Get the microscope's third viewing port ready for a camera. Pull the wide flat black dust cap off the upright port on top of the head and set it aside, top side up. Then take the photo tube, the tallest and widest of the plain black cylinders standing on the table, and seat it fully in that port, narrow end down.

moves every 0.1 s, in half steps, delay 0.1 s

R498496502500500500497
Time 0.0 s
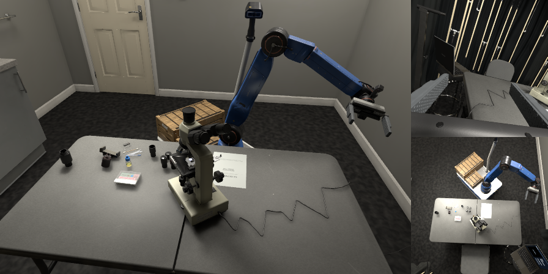C534 R666628458463507407408482536128

R492494501498502498500
R484490499497504492494
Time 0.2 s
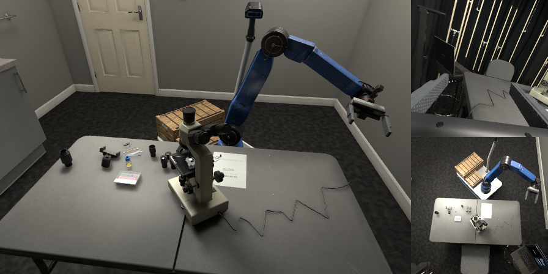C534 R665628458463507407408482536128

R468484499495506486500
R448474498490510479497
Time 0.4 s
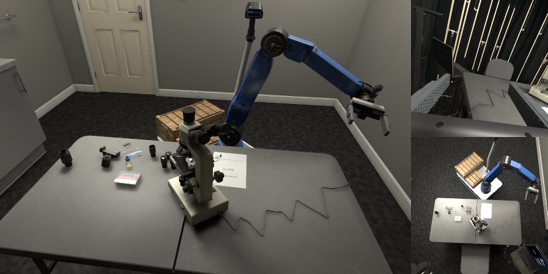C534 R664627457461507408408485537122

R433468495488514471500
R427466496485516467496
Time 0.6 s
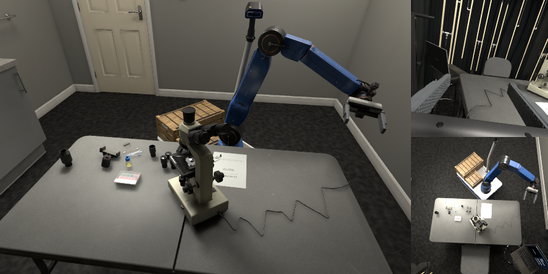C534 R657624457458507409409495541119

R423466496485518467500
R419466496485518467497
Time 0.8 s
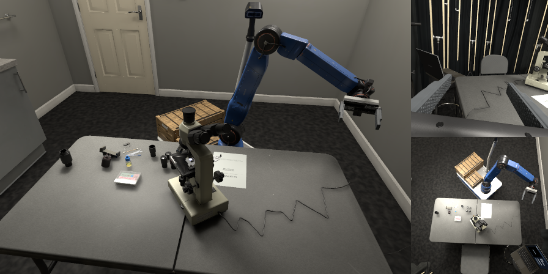C534 R650621456454507411412508546115

R421466496485518465500
R421466496485518465497
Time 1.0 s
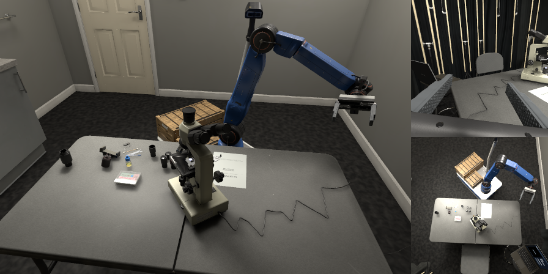C534 R640617455449510415418524552112

R423466496485518467500
R421466496485516467497
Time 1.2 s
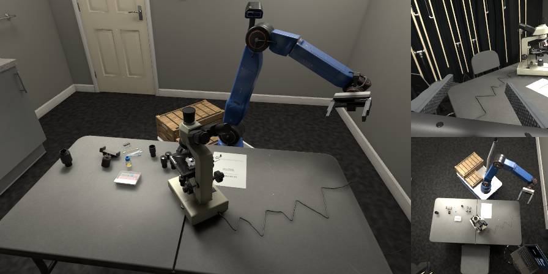C534 R634615454446511417424534555109

R423468496485516467500
R423468496485518465497
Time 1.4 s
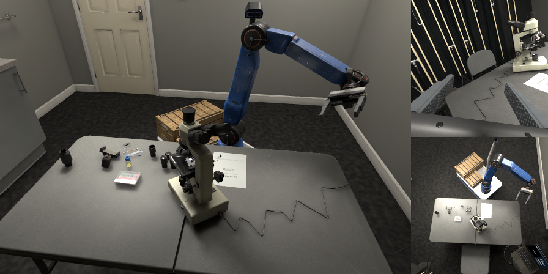C534 R625612454443514419431546557106

R423468496485518465500
R423468496485518467497
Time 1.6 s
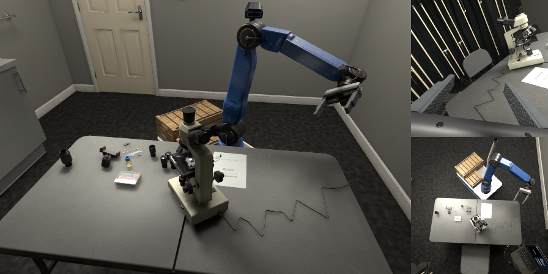C534 R618609453439518422442557558103

R423468496485516467500
R425468496485516467496
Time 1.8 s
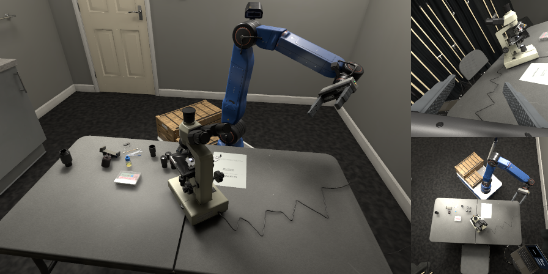C534 R610606452437521425453566558100

R425466496485518465500
R425468494485518465497
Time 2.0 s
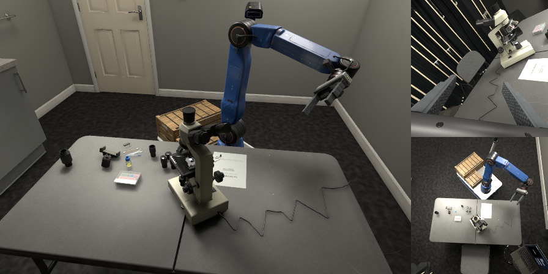C534 R600602451435527428469576557096

R425470494485516467500
R425470496485516467497
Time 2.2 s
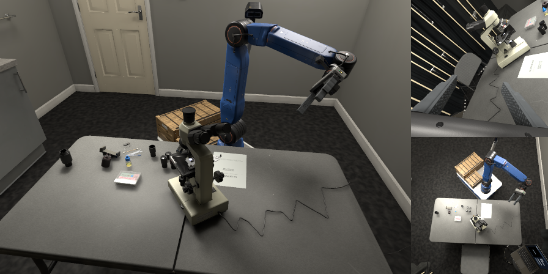C534 R594600450435530430479581555093

R427470496485518467500
R425468496485518467497
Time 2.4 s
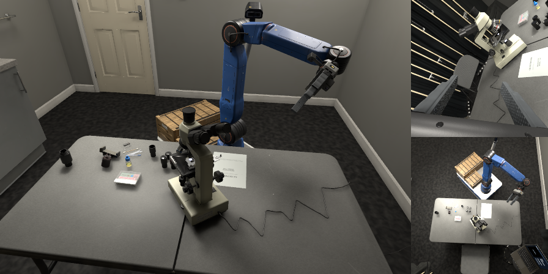C534 R584597449435536433496586551090

R427470494485516467500
R427468494483516465497
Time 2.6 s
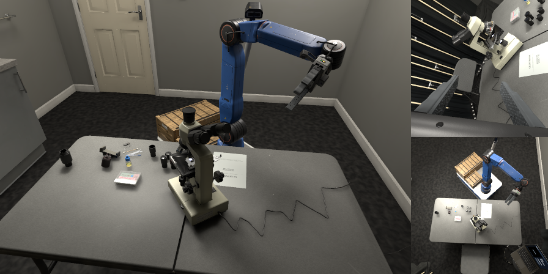C534 R578595448435539435506588548087

R427470494485516465500
R425470496485516467497
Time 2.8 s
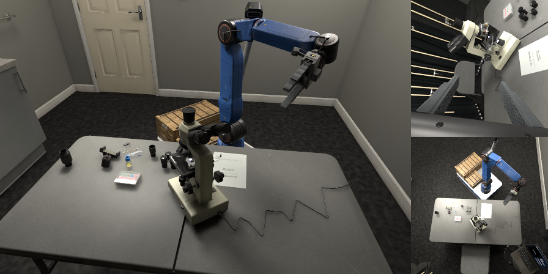C534 R571592447437544437520589542084

R427470494485516467500
R429470494485518467497
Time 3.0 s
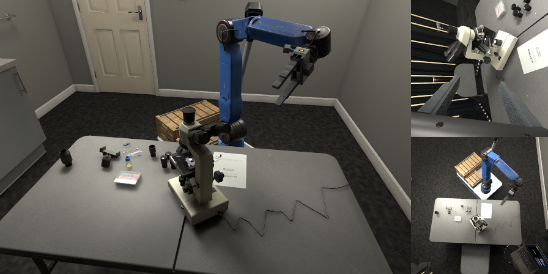C534 R563590446439549438533587536081

R429470492485518467500
R427472492483516467497
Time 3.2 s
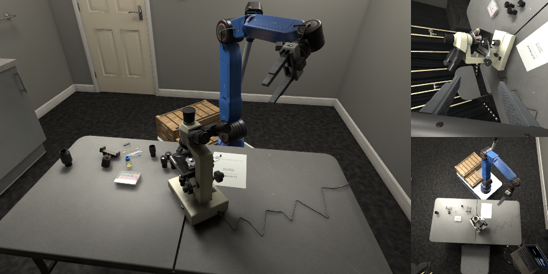C534 R556587445441553439546584529078

R427470492483516467500
R427470492483518467496
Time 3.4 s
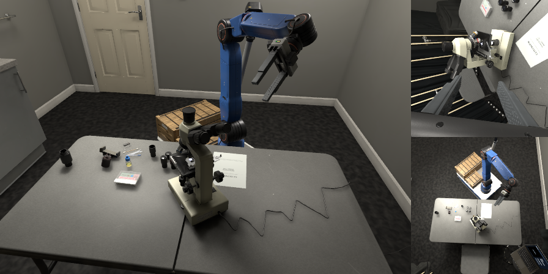C534 R548584444444557440557579522075

R429472490485518467500
R429472490485516467497
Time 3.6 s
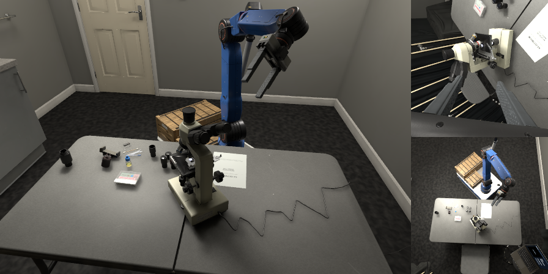C534 R540582442448561440568572514071

R429472490483516467500
R427472490483518467497
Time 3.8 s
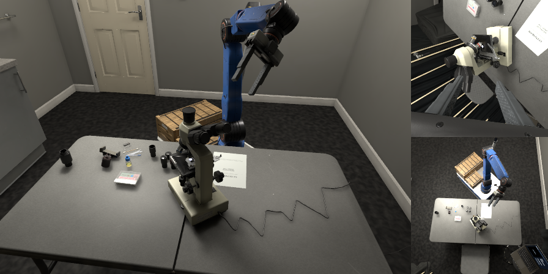C534 R533579441452564440577563506068

R427472488485518467500
R429474486485516467497
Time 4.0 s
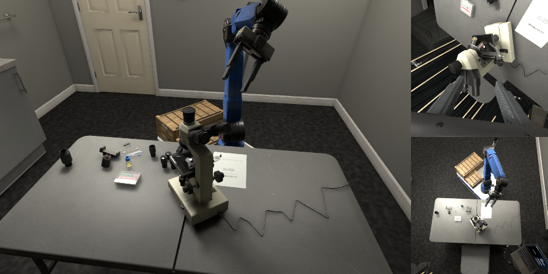C534 R526577439456567439585553498065

R429476486483516467500
R427474486483518467500
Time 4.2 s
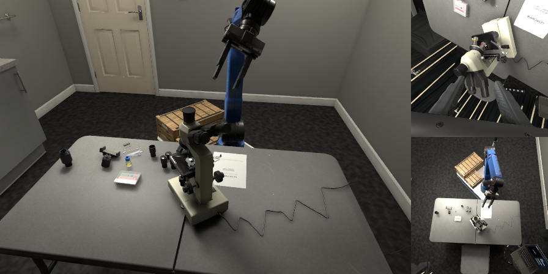C534 R516574437463569438591539489062

R426478482485518467500
R428484480485516467500
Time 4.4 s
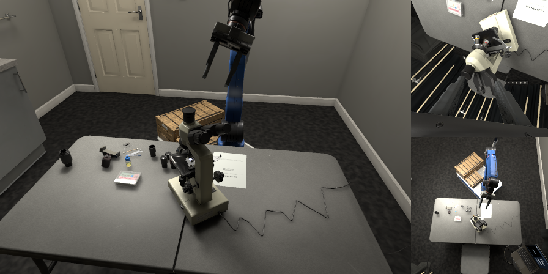C534 R511573435466570437594530483062

R434490477485516469500
R442494475486516471500
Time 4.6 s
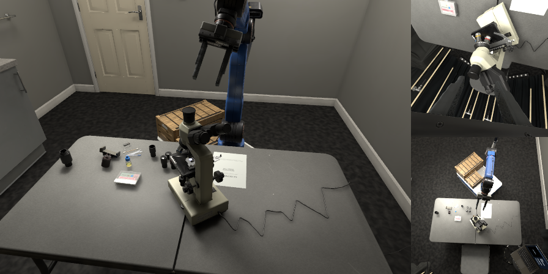C534 R503572433471571435596517476062

R456500475488512477500
R471502484493508485500
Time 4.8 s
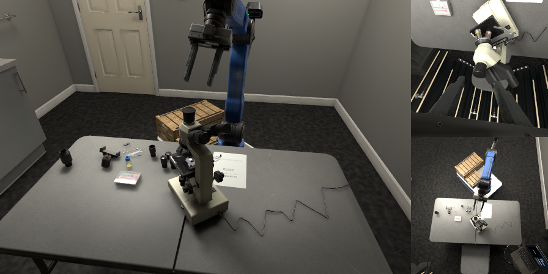C534 R498572429475571434595506470062

R485500491495506492500
hold
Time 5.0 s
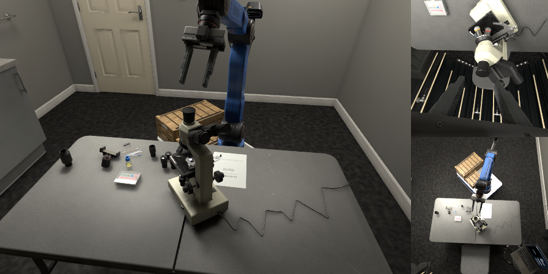C534 R495573427477571433595500468062

hold
hold
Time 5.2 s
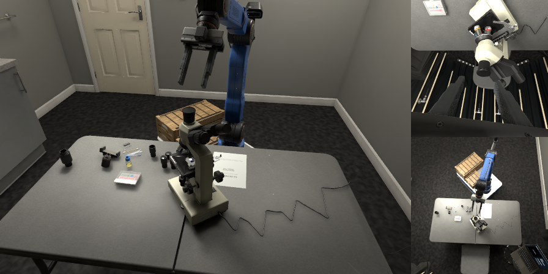C534 R495573427477570433594500467062

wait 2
R502494506
R502492506
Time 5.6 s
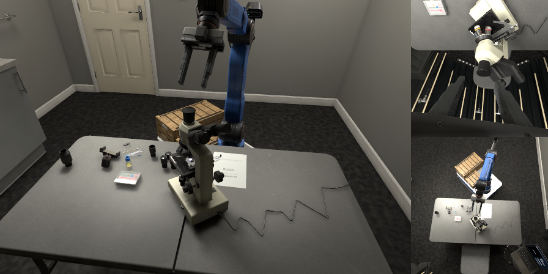C534 R495573427477570433594500467062

hold
hold
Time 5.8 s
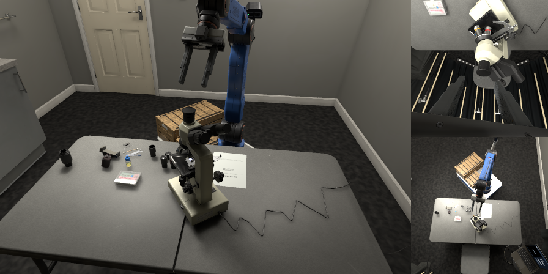C534 R495572427477570433594500467062

hold
R500500500
R500502494
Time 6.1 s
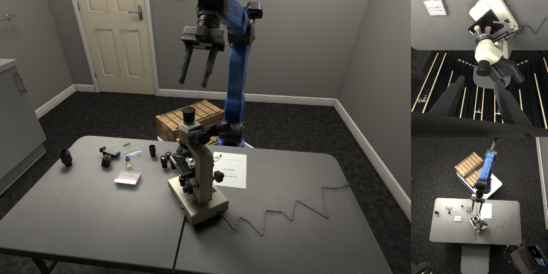C534 R495572427477570433594500467062

R499508482
R496514474
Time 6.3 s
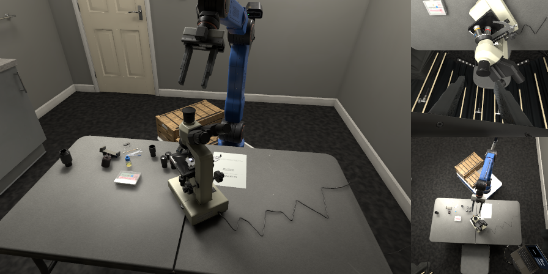C534 R495573427477570433594500467062

R495522468
R493526464
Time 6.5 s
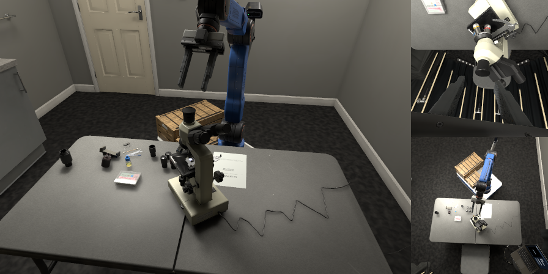C534 R495575424477570433594500467062

R493530464
R493530466
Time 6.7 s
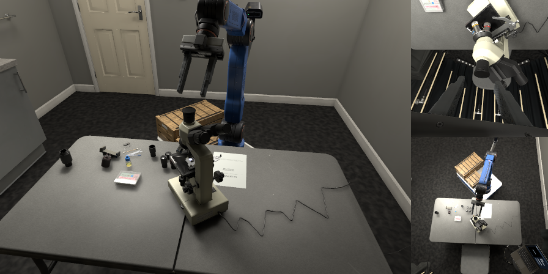C534 R494578420477570433594500467062

R494528472
R494526478
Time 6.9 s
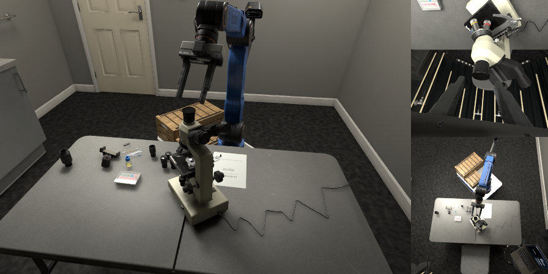C534 R493582415477570433594500467062

R495516486
R497508492
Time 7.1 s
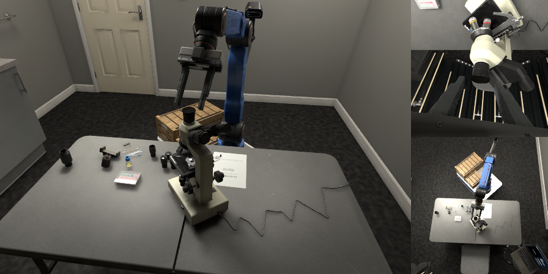C534 R493585413477570433594500467062

hold
hold
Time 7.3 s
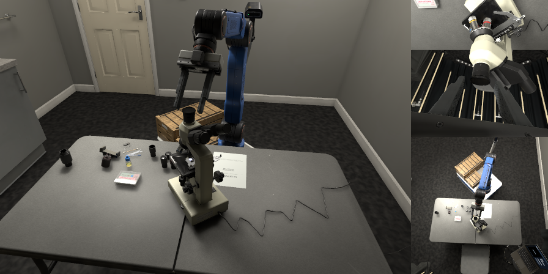C534 R492586412477570433594500467062

R500496502500498500460
R500496502500498500460
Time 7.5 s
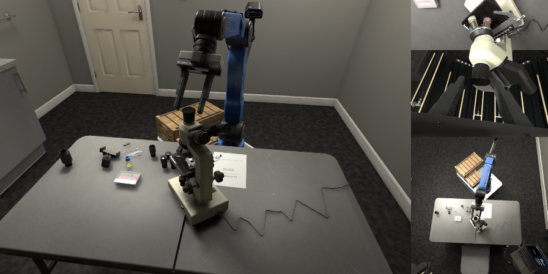C534 R492586412477570433594500467062

R500496502500500500460
hold
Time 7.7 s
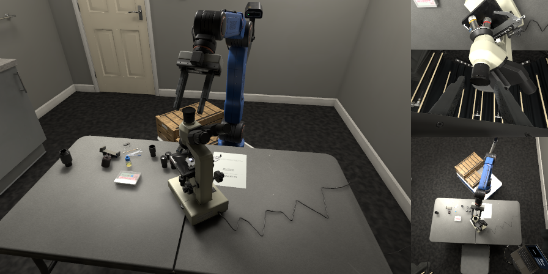C534 R492586411477570433595500468062

hold
hold
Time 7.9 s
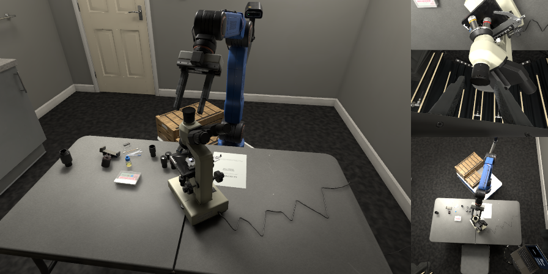C534 R492586411477570433595500468062

hold
R500496504500500500460
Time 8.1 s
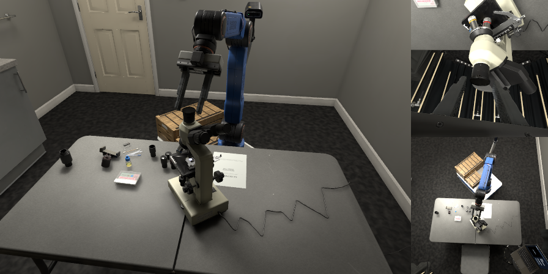C534 R492586411477570433595500468040

hold
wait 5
R500490504
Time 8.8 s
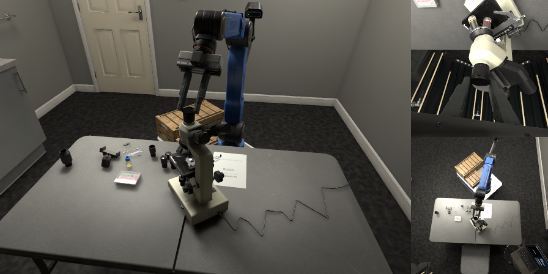C534 R492586411477570433595500468040

R500484504
R500474504
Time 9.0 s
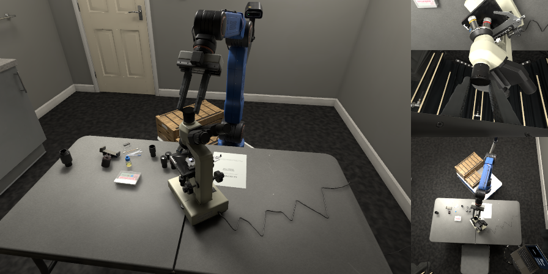C534 R492586411477571433595500468040

R500470504498500500500
R498470502
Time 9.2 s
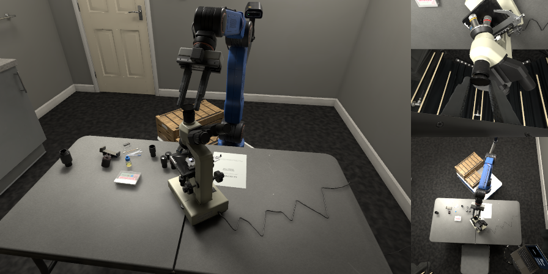C534 R492583412477570433595500468040

R494466502
R481462508500502500500
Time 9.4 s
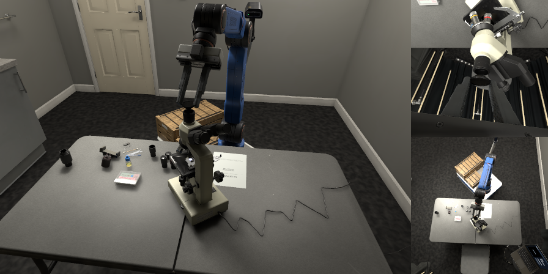C534 R492581411477570433595500468040

R459460511500506500500
R431472518498512500500
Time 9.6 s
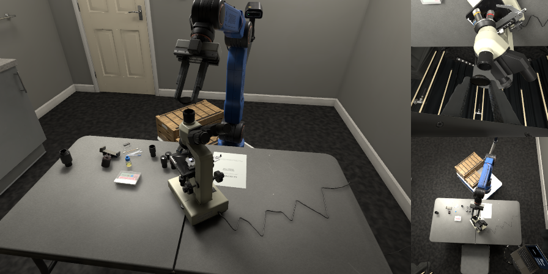C534 R488576412476571433594500466040

R407492522498516502500
R394514527500518502500
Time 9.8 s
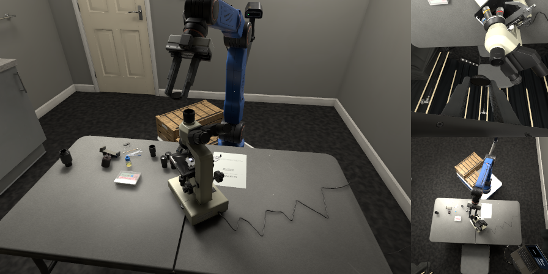C534 R481575413474570434593499462040

R392530527500520500500
R392540527500522500500
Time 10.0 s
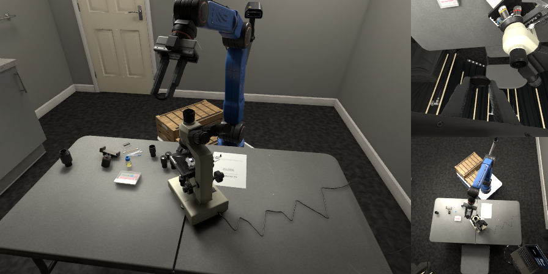C534 R470578416469570436590500457040

R394546527500522502500
R398552526500522502500
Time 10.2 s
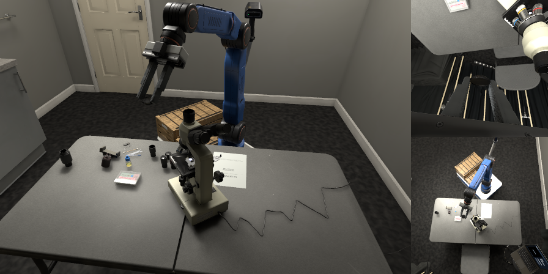C534 R459582418465570438587499450040

R400558526500522502500
R404562526500522500500
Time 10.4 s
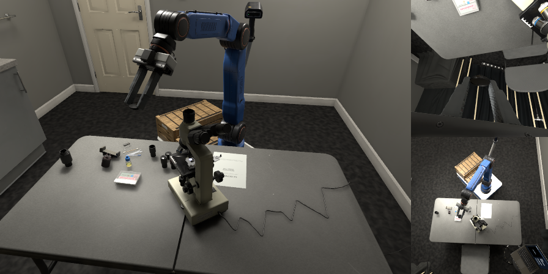C534 R448588420460570441583500444040

R408566526500520500500
R410568525500520502500
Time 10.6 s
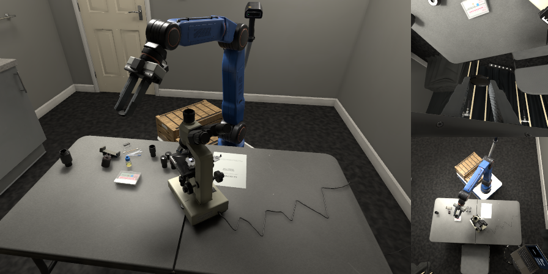C534 R438596422456570444578499438040

R412572523502522502500
R416574523500522500500
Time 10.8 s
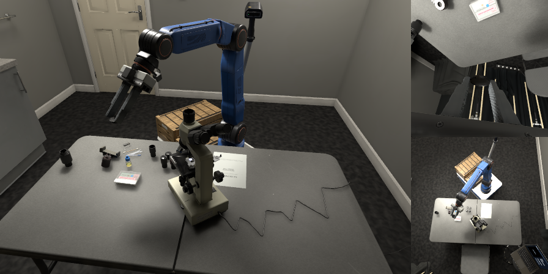C534 R429603424452570447574500432040

R418576523500522500500
R422580522500520502500
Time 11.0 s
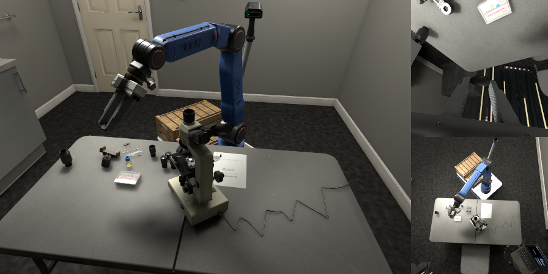C534 R418614427447570452567499426040

R424582522500520502500
R428586522500518500500
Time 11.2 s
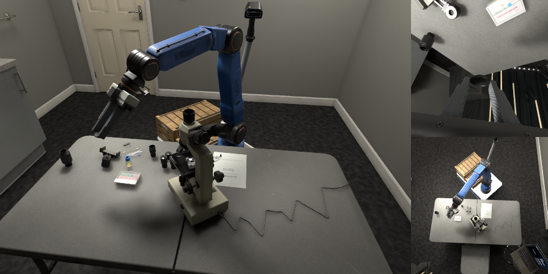C534 R411621428445570455563500422040

R431588520500516500500
R435592517500512500500
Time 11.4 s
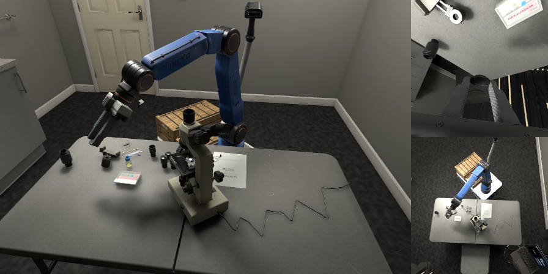C534 R404630430442570459558500418040

R443594517500508500500
R447598514
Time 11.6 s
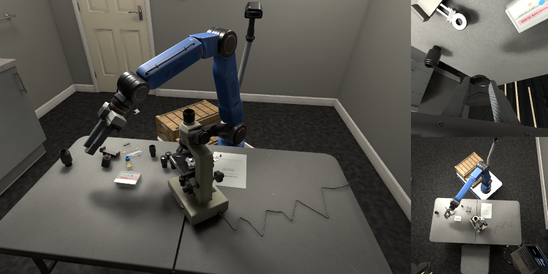C534 R397640431441570461555500416040

R455598514
R463594511
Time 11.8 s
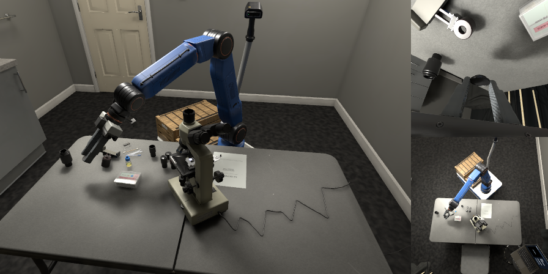C534 R392651432440570462554500416040

R473584508
R484564505
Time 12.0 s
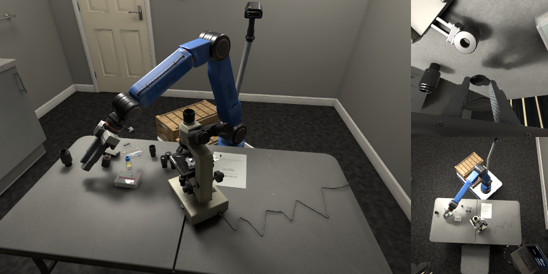C534 R388661433440570462554500416040

R492540505
R498518504
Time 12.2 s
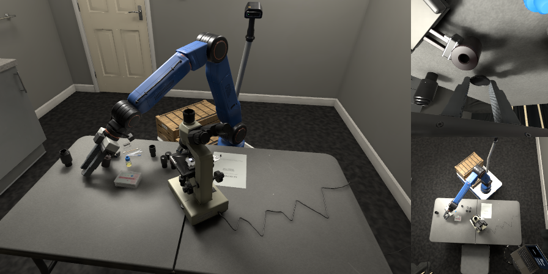C534 R387668433440570462554500416040

hold
hold
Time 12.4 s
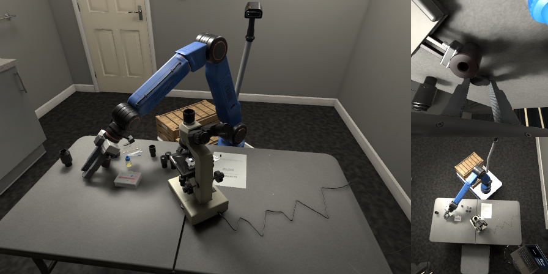C534 R386670433440570462554500416040

hold
R500494502
hold
R498494502
hold
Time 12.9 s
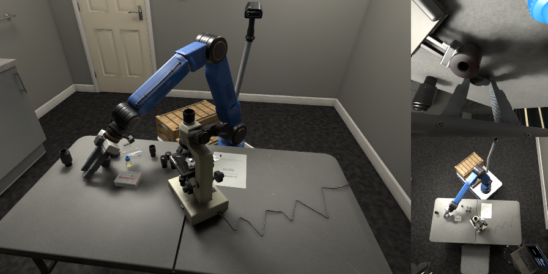C534 R386669433440570462554500416040

R500494502
hold
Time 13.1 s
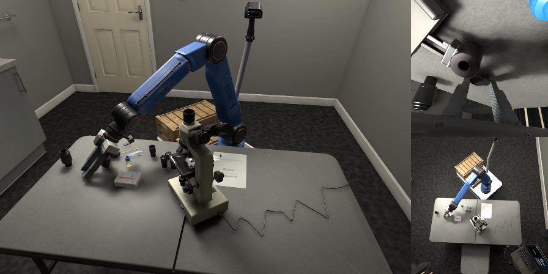C534 R386669433440570462554500416040

hold
R500496502
R500500502
R500506502
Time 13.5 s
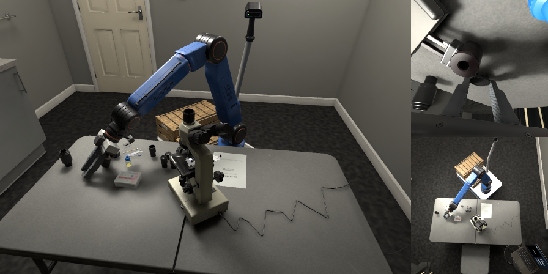C534 R386669433440570462554500416040

R500508502
R500508502
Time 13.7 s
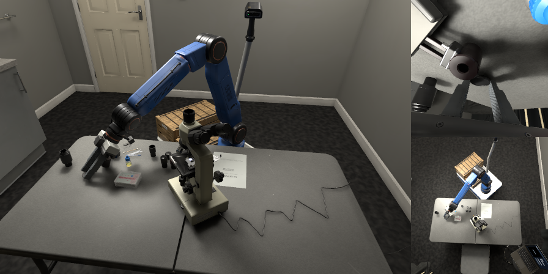C534 R386671433440570462554500416040

R500508502
R500496502
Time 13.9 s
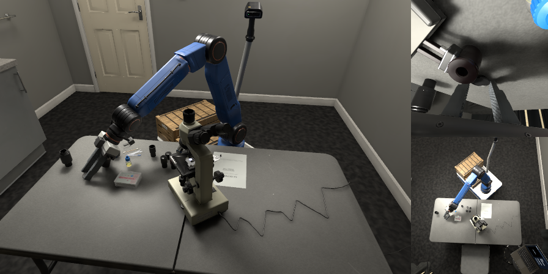C534 R386671433440570461554500416040

hold
hold
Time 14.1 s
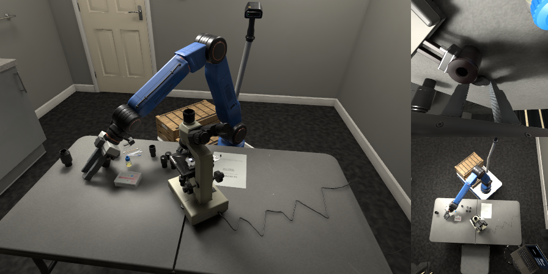C534 R386671433440570462554500416040

hold
hold
hold
R500496502500500500530
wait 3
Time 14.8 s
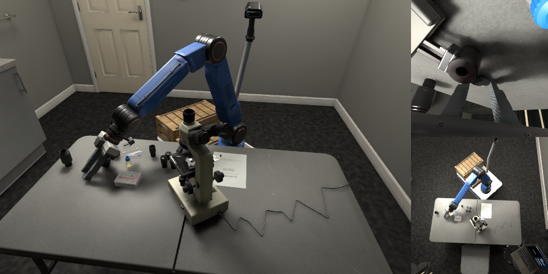C534 R386671433440570462554500416040

hold
hold
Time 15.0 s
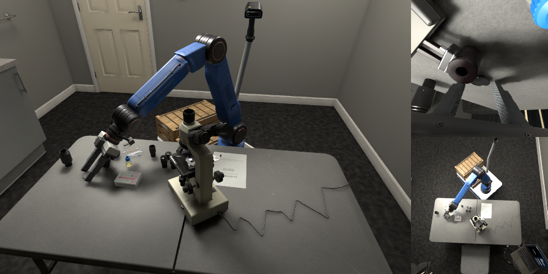C534 R386671433440570462554500416069

hold
R500488504
R498476504
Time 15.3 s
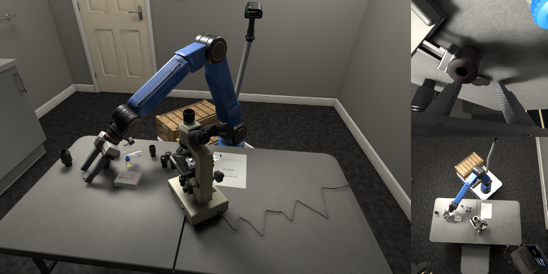C534 R386671433440570462554500416070

R495456510
R487438517
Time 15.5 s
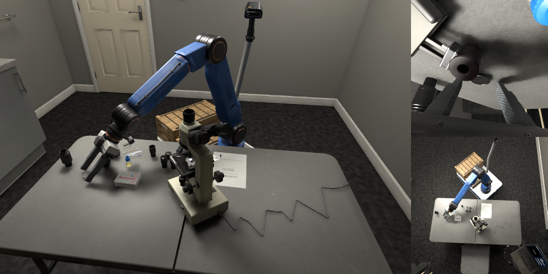C534 R386670433440570462554500416070

R476426530
R465428541
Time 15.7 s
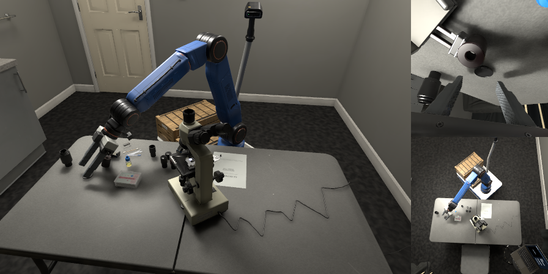C534 R385664435440570462554500416070

R454440554
R447454564500502502500
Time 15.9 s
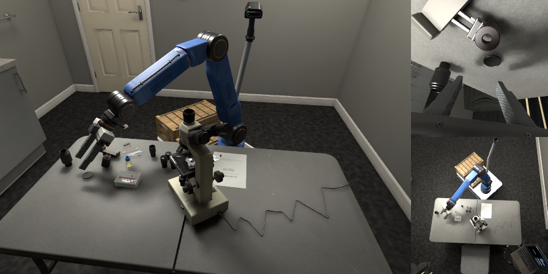C534 R381657438440570462554500416070

R445470567
R447480562
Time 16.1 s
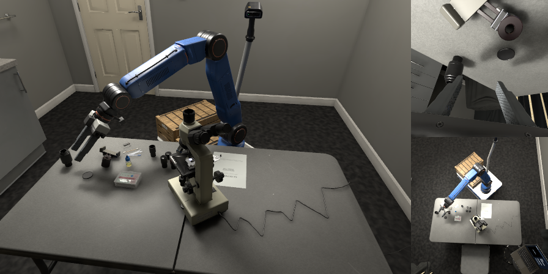C534 R376652445440570462554500416070

R458490550
R473494534
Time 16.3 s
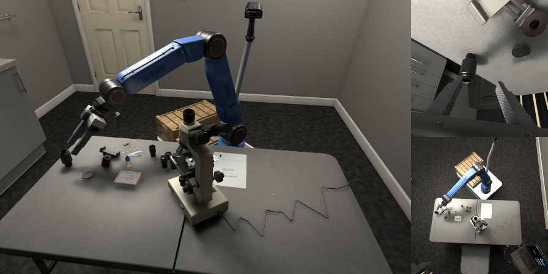C534 R370650451440570462554500416070

R488496519
R495496508
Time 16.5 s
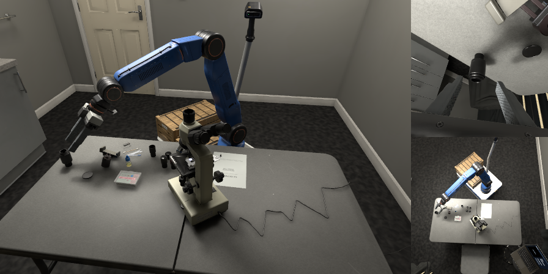C534 R367650454440570462554500416070

hold
hold
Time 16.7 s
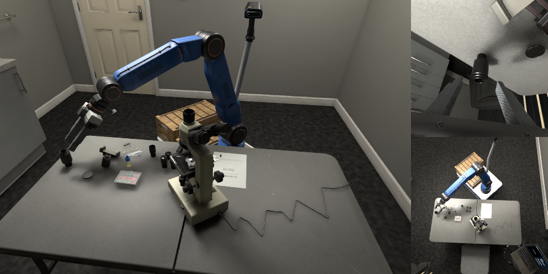C534 R366650455440570462553500415070

hold
R498502500
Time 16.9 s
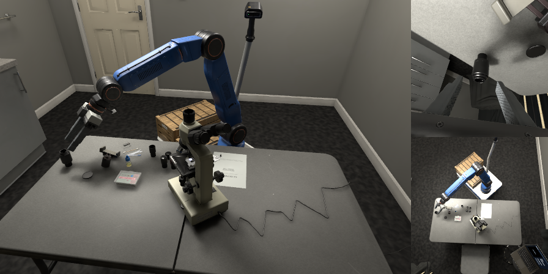C534 R366650455440570462553500415070

R494510498
R490522495
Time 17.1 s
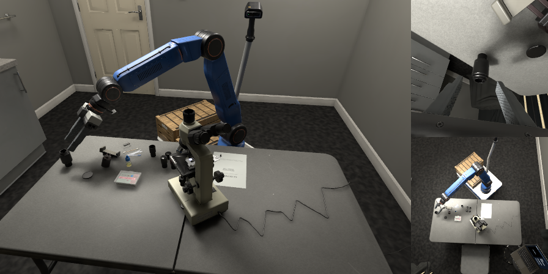C534 R366651455440570462553500415070

R483532491
R477542488
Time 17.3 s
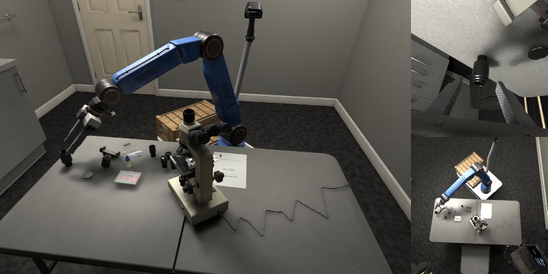C534 R365654454440570462553500415070

R473546486
R473542486
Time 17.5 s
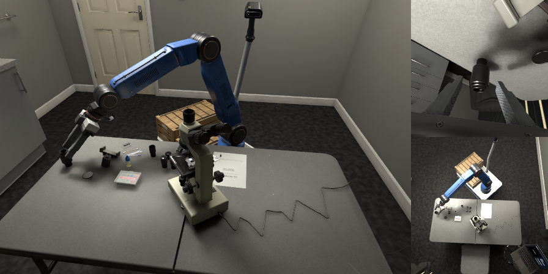C534 R362659452440570462553500415070

R477536488
R483522491
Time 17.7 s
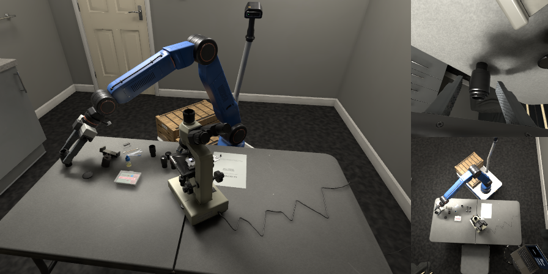C534 R359665450440570462553500415070

R490512495
R494502498
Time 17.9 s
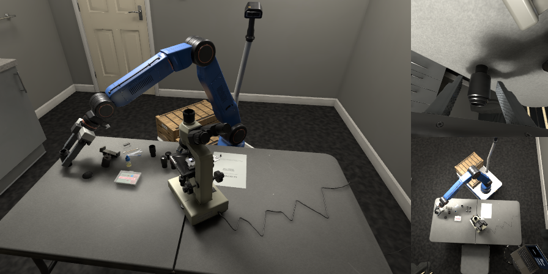C534 R358666450440570462553500415070

hold
hold
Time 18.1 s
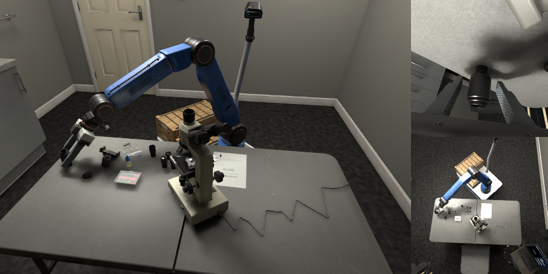C534 R357667449440570462553500415070

R500496502500500500460
R500496502500500500460
R500496502500500500460
hold
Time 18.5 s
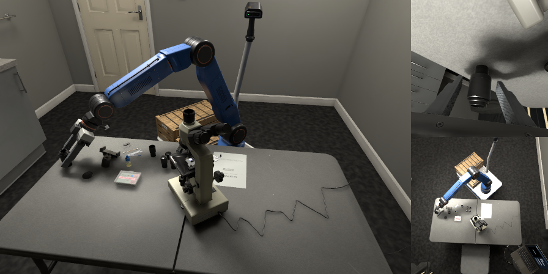C534 R357667449440570462553500415070

R500496502500500500460
R500496502498500500460
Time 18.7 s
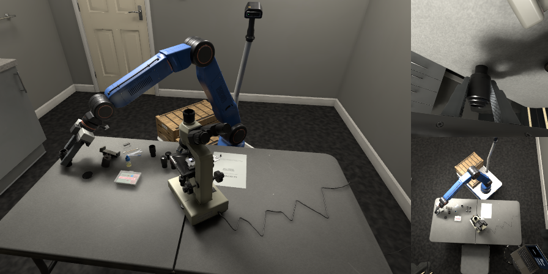C534 R357667449440570462553500415040

hold
hold
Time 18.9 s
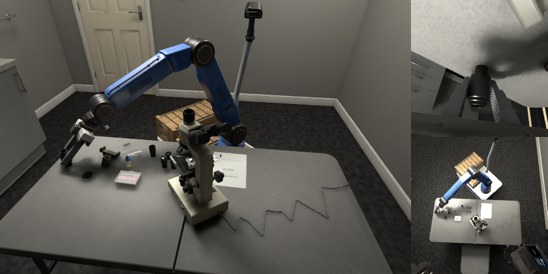C534 R357667449440570462553500415041

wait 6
R500498504
hold
hold
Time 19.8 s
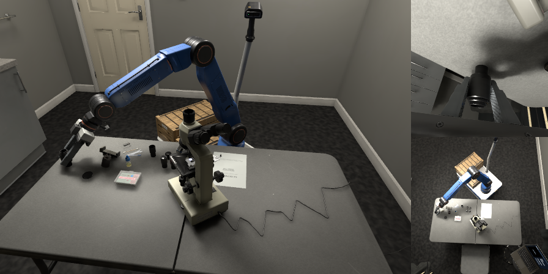C534 R357667449439570462553500415041

R500498502
R500496502
R502484502
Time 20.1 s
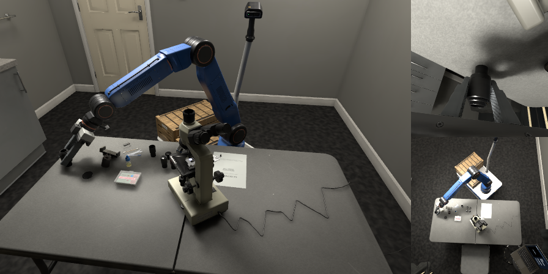C534 R357667449439570462553500415041

R504466500
R512438499
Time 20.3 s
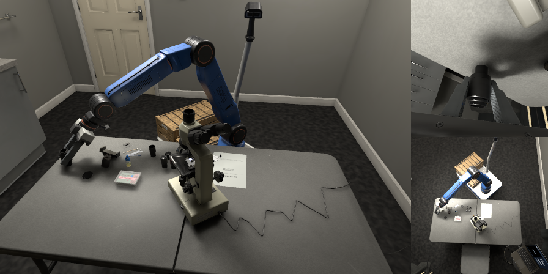C534 R357666449440570462553500415041

R520414496
R530398494
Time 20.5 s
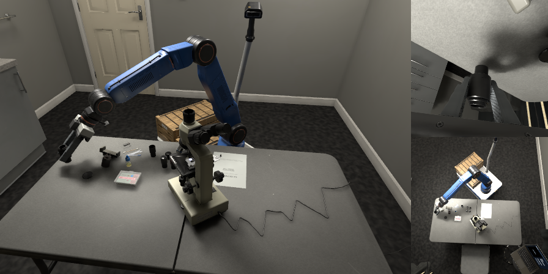C534 R359659449440570462553500415041

R537394489500498500500
R547394486500496500500
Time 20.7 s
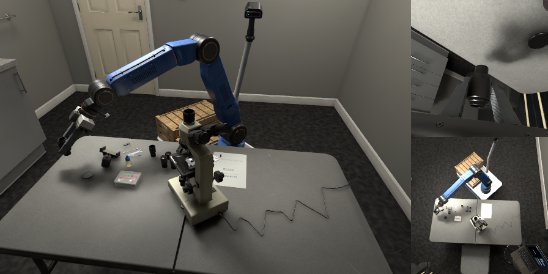C534 R362649448440570462553500415041

R555398486502496498500
R565402481502492498500
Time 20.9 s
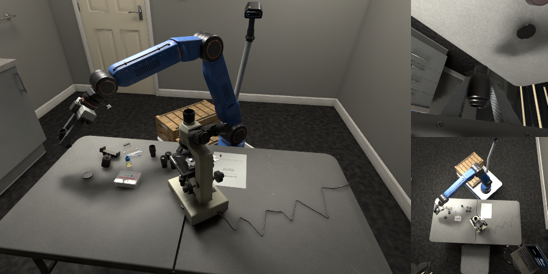C534 R367638446440570461555500416041

R568408478502488498500
R574412478502484496500
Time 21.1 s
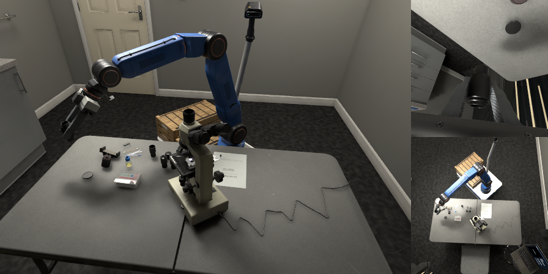C534 R374628444442571460557500418041

R576416476502482496500
R580418475502482496500
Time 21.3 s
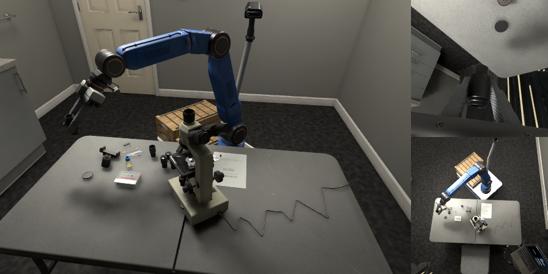C534 R382620442445572458562501421041

R584422475502482496500
R588424473502482496500
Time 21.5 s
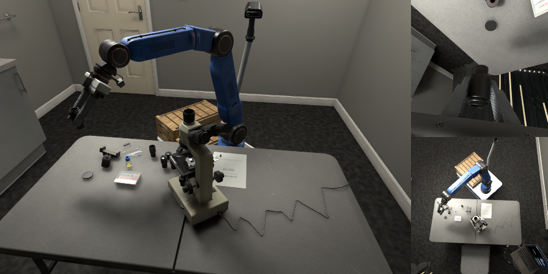C534 R390612439449573455567500425041

R590428473502482496500
R592432472502482496500
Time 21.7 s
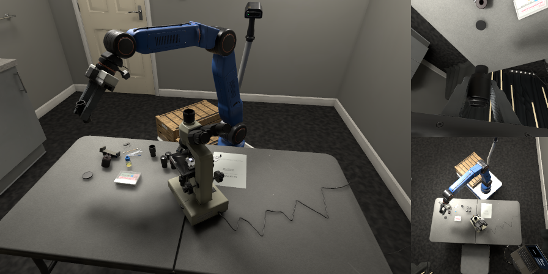C534 R400604436453574452571500430041

R594434472502482498500
R596438472502482498500
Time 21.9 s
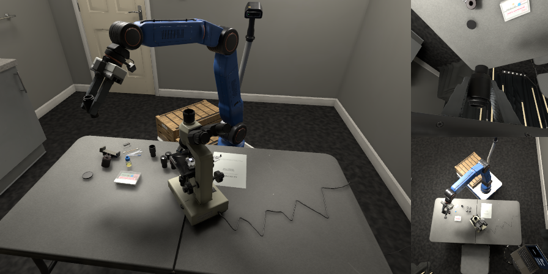C534 R410598433457575450575500434041

R598442470504482496500
R600444470504482496500
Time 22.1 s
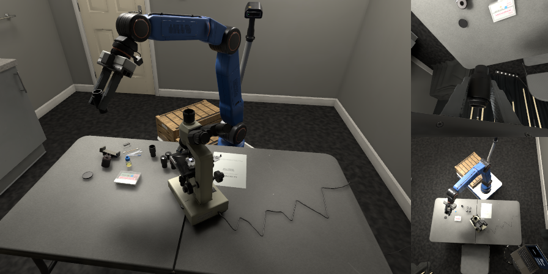C534 R420592430460576449579500439041

R600448470504482496500
R602452470502482496500
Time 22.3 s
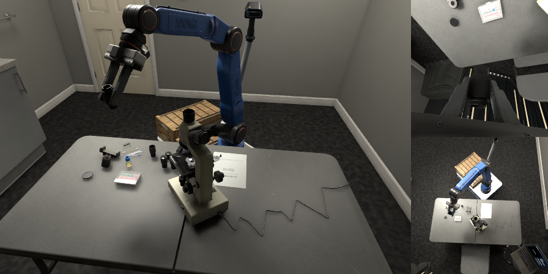C534 R433585426465578447584501445041

R604456470502482496500
R606462469502482498500
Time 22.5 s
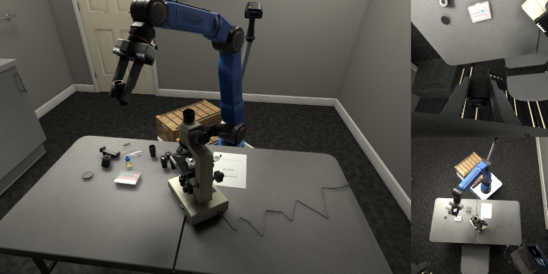C534 R441582424469578446586500449041

R608464469504482498500
R610468467504482498500
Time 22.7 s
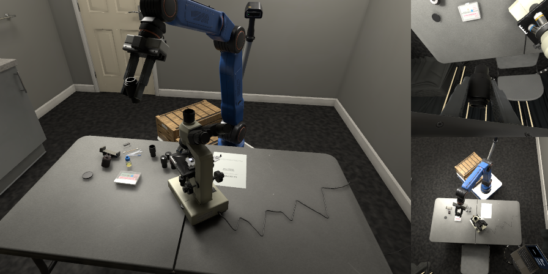C534 R455578420473579445590501456041

R610474467502482496500
R610482469502484498500
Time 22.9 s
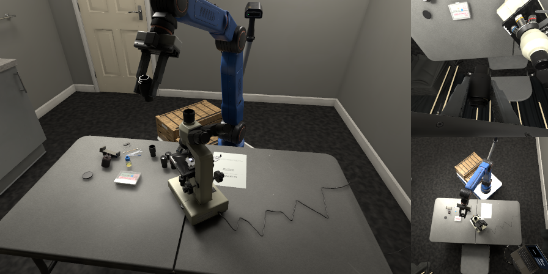C534 R463576417476580445592501461041

R608490469502488498500
R598504472
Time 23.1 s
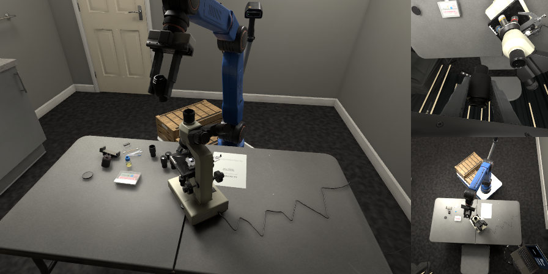C534 R475575414479581445594501465041

R582516477500496498500
R559518485
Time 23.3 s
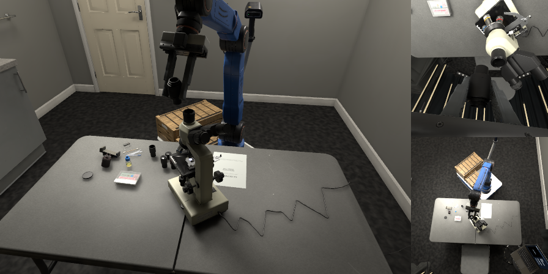C534 R485576411480581445594500467041

R535514491
R516506497
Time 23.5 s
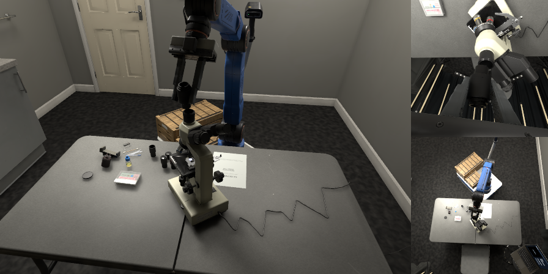C534 R490579409481581445595500467041

hold
hold
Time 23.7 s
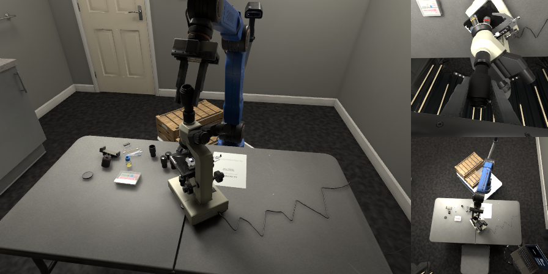C534 R491580409481581445595500468041

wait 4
R500494506
hold
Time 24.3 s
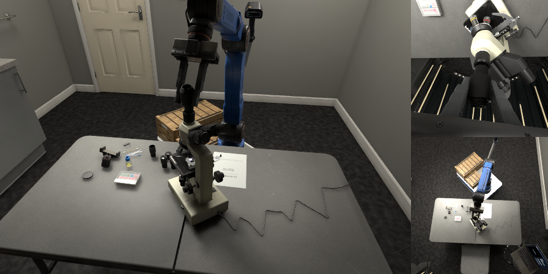C534 R491579409481581445595500468041

hold
R500496502
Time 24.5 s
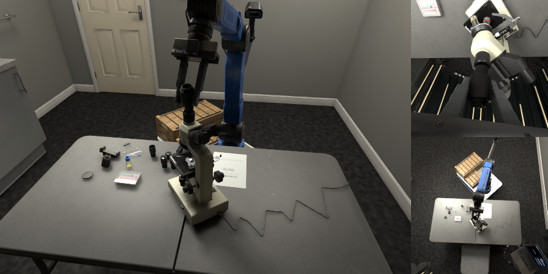C534 R491579409481581445595500468041

hold
R500500502
R500504502
R500504502
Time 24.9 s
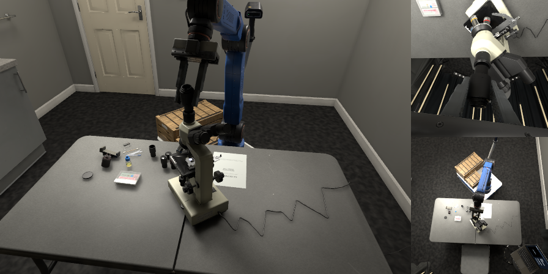C534 R491580409481581445595500468041

R500502500
R500500500
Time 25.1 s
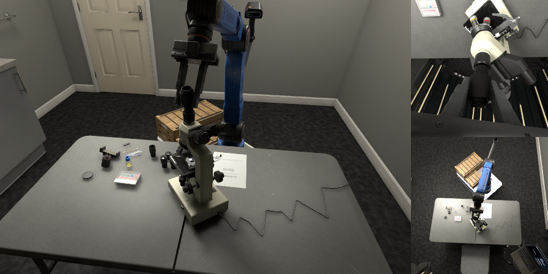C534 R491581409481581445595500468041

R498500500
R500498502496500500500
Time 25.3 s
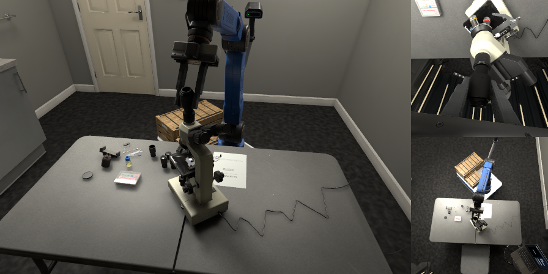C534 R491581408481581445595500468041

R500498504490500503500
R500498506486500505500
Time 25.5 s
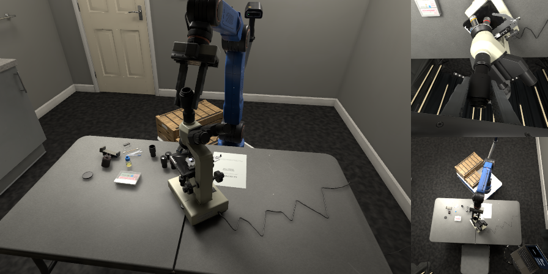C534 R491582408481581444595499468041

R500498506486500505500
R503500508486500505500
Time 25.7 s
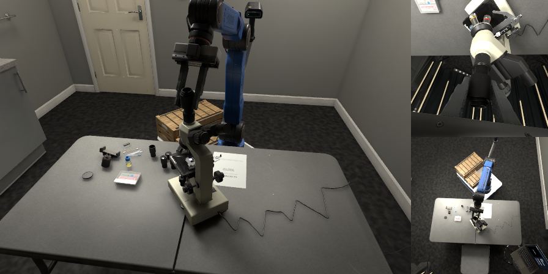C534 R491582409480578440595500468041

R503502508486500505500
R503502508488500505500
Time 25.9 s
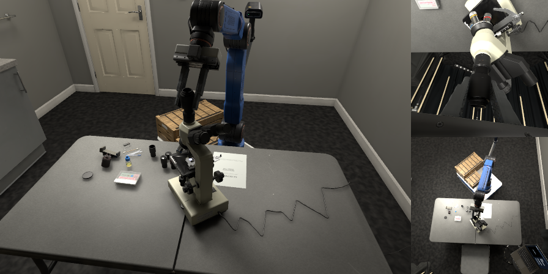C534 R491582409479574437595500468041

R500502506
R500506506496500500500
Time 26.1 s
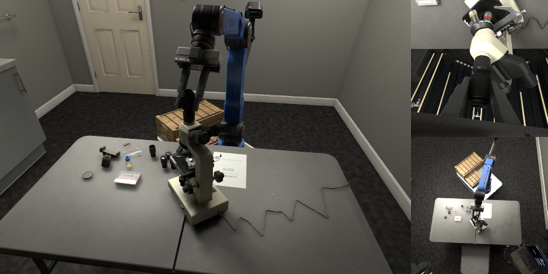C534 R491583409477570433595500468041

R500508504
R500504504
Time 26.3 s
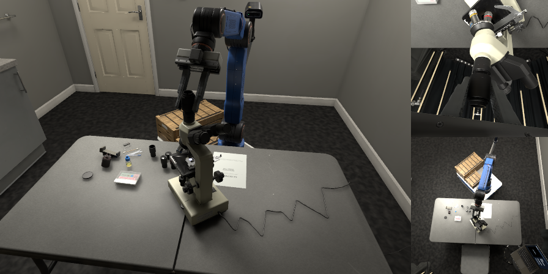C534 R491585409477570432595499468041

R500506504
R500508504
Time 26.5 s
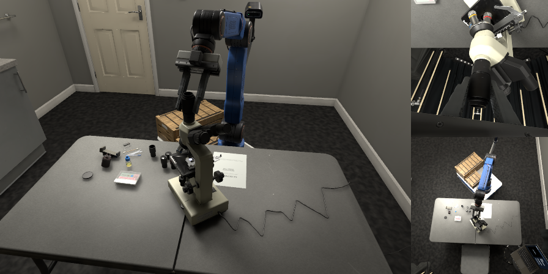C534 R491586409477570432595499468041

R500506504
R500506504
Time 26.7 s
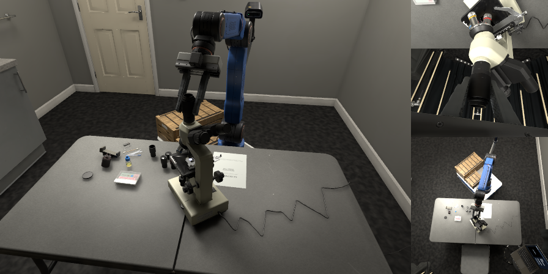C534 R491587409477570432595499468041

R500504504
R500504504
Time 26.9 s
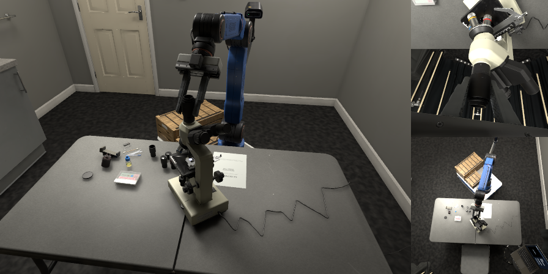C534 R491588409477570432595499468041

hold
hold
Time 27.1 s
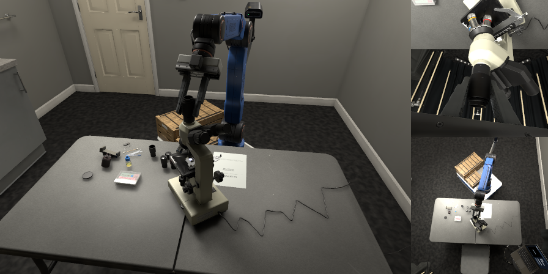C534 R491588409477569432595499468041

R500500504
R498498504502500500525
hold
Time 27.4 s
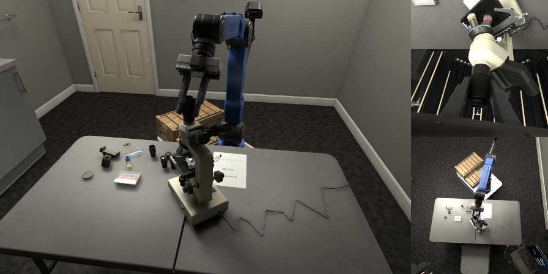C534 R491588409477570432595500468041

hold
R500496504
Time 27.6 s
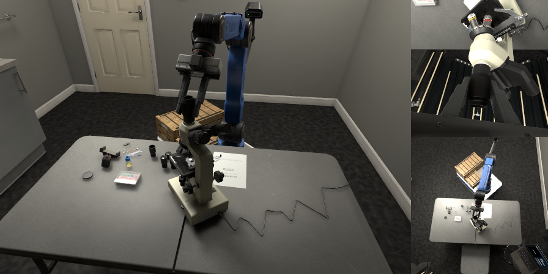C534 R491588409477570432595500468041

hold
hold
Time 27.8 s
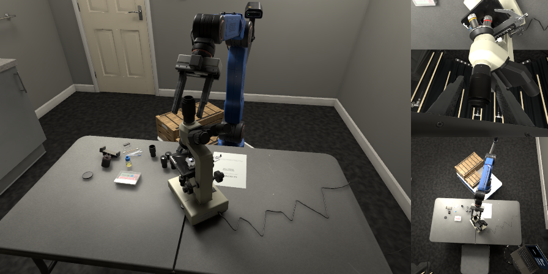C534 R491588410477570432595500468066

R500494504
R503486510
R506474520
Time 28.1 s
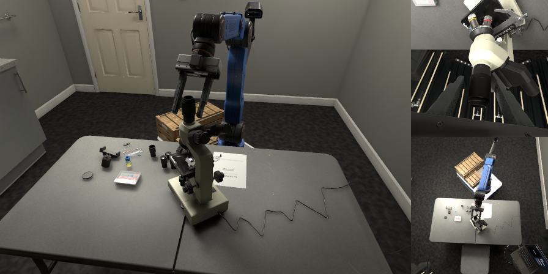C534 R491588410477570432595500468066

R513454533
R516438545
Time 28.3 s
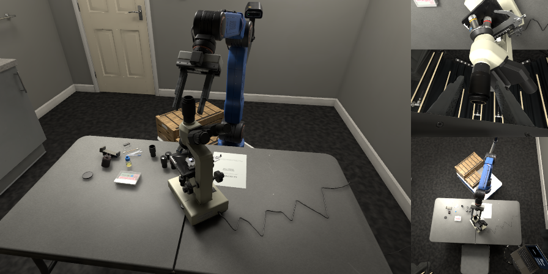C534 R492585412477570432595500468066

R518430553
R518434553
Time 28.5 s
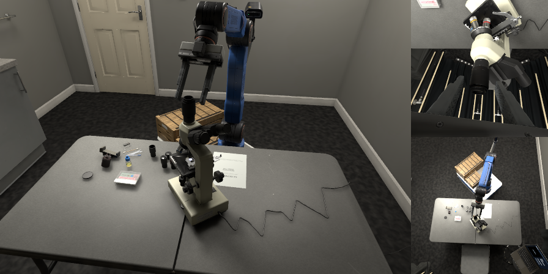C534 R494579417477570432595500468066

R513448541
R508464527
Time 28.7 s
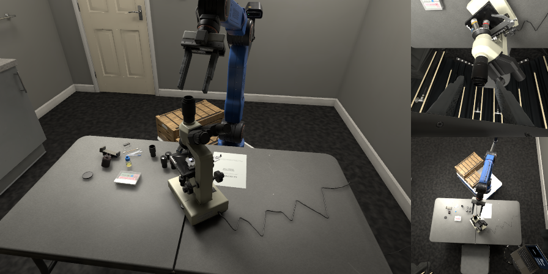C534 R496572423477570432595500468066

hold
R502492506
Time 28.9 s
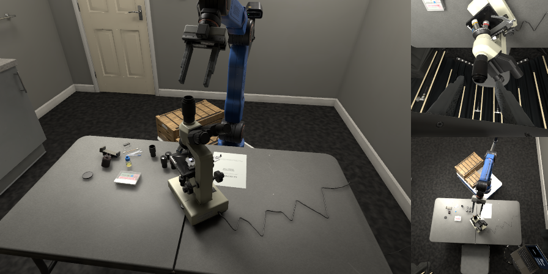C534 R496570424477570432595500468066

hold
hold
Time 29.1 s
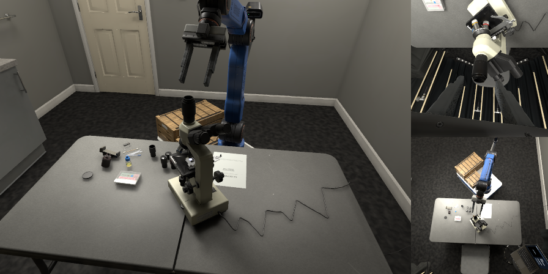C534 R496570424477570432595500468066

hold
hold
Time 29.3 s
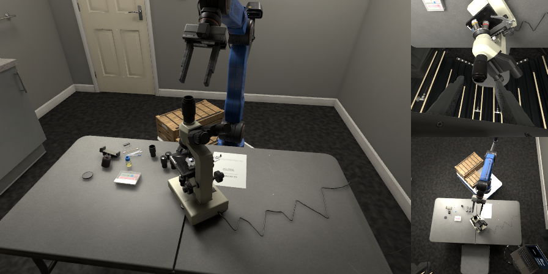C534 R496570424477570432595500468066

hold
hold
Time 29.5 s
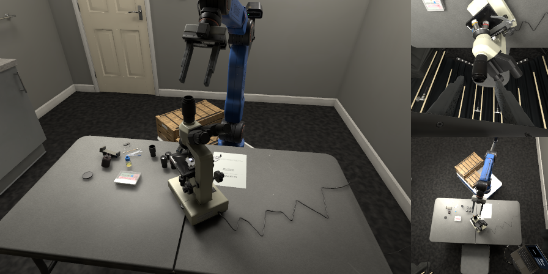C534 R496570424477570432595500468066

hold
hold
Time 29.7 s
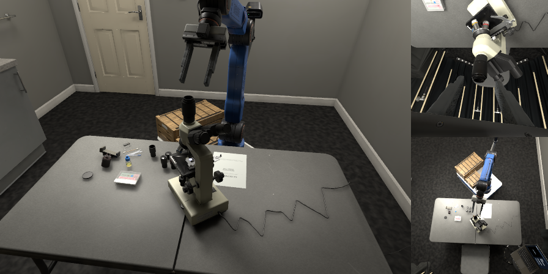C534 R496570424477570432595500468066

done
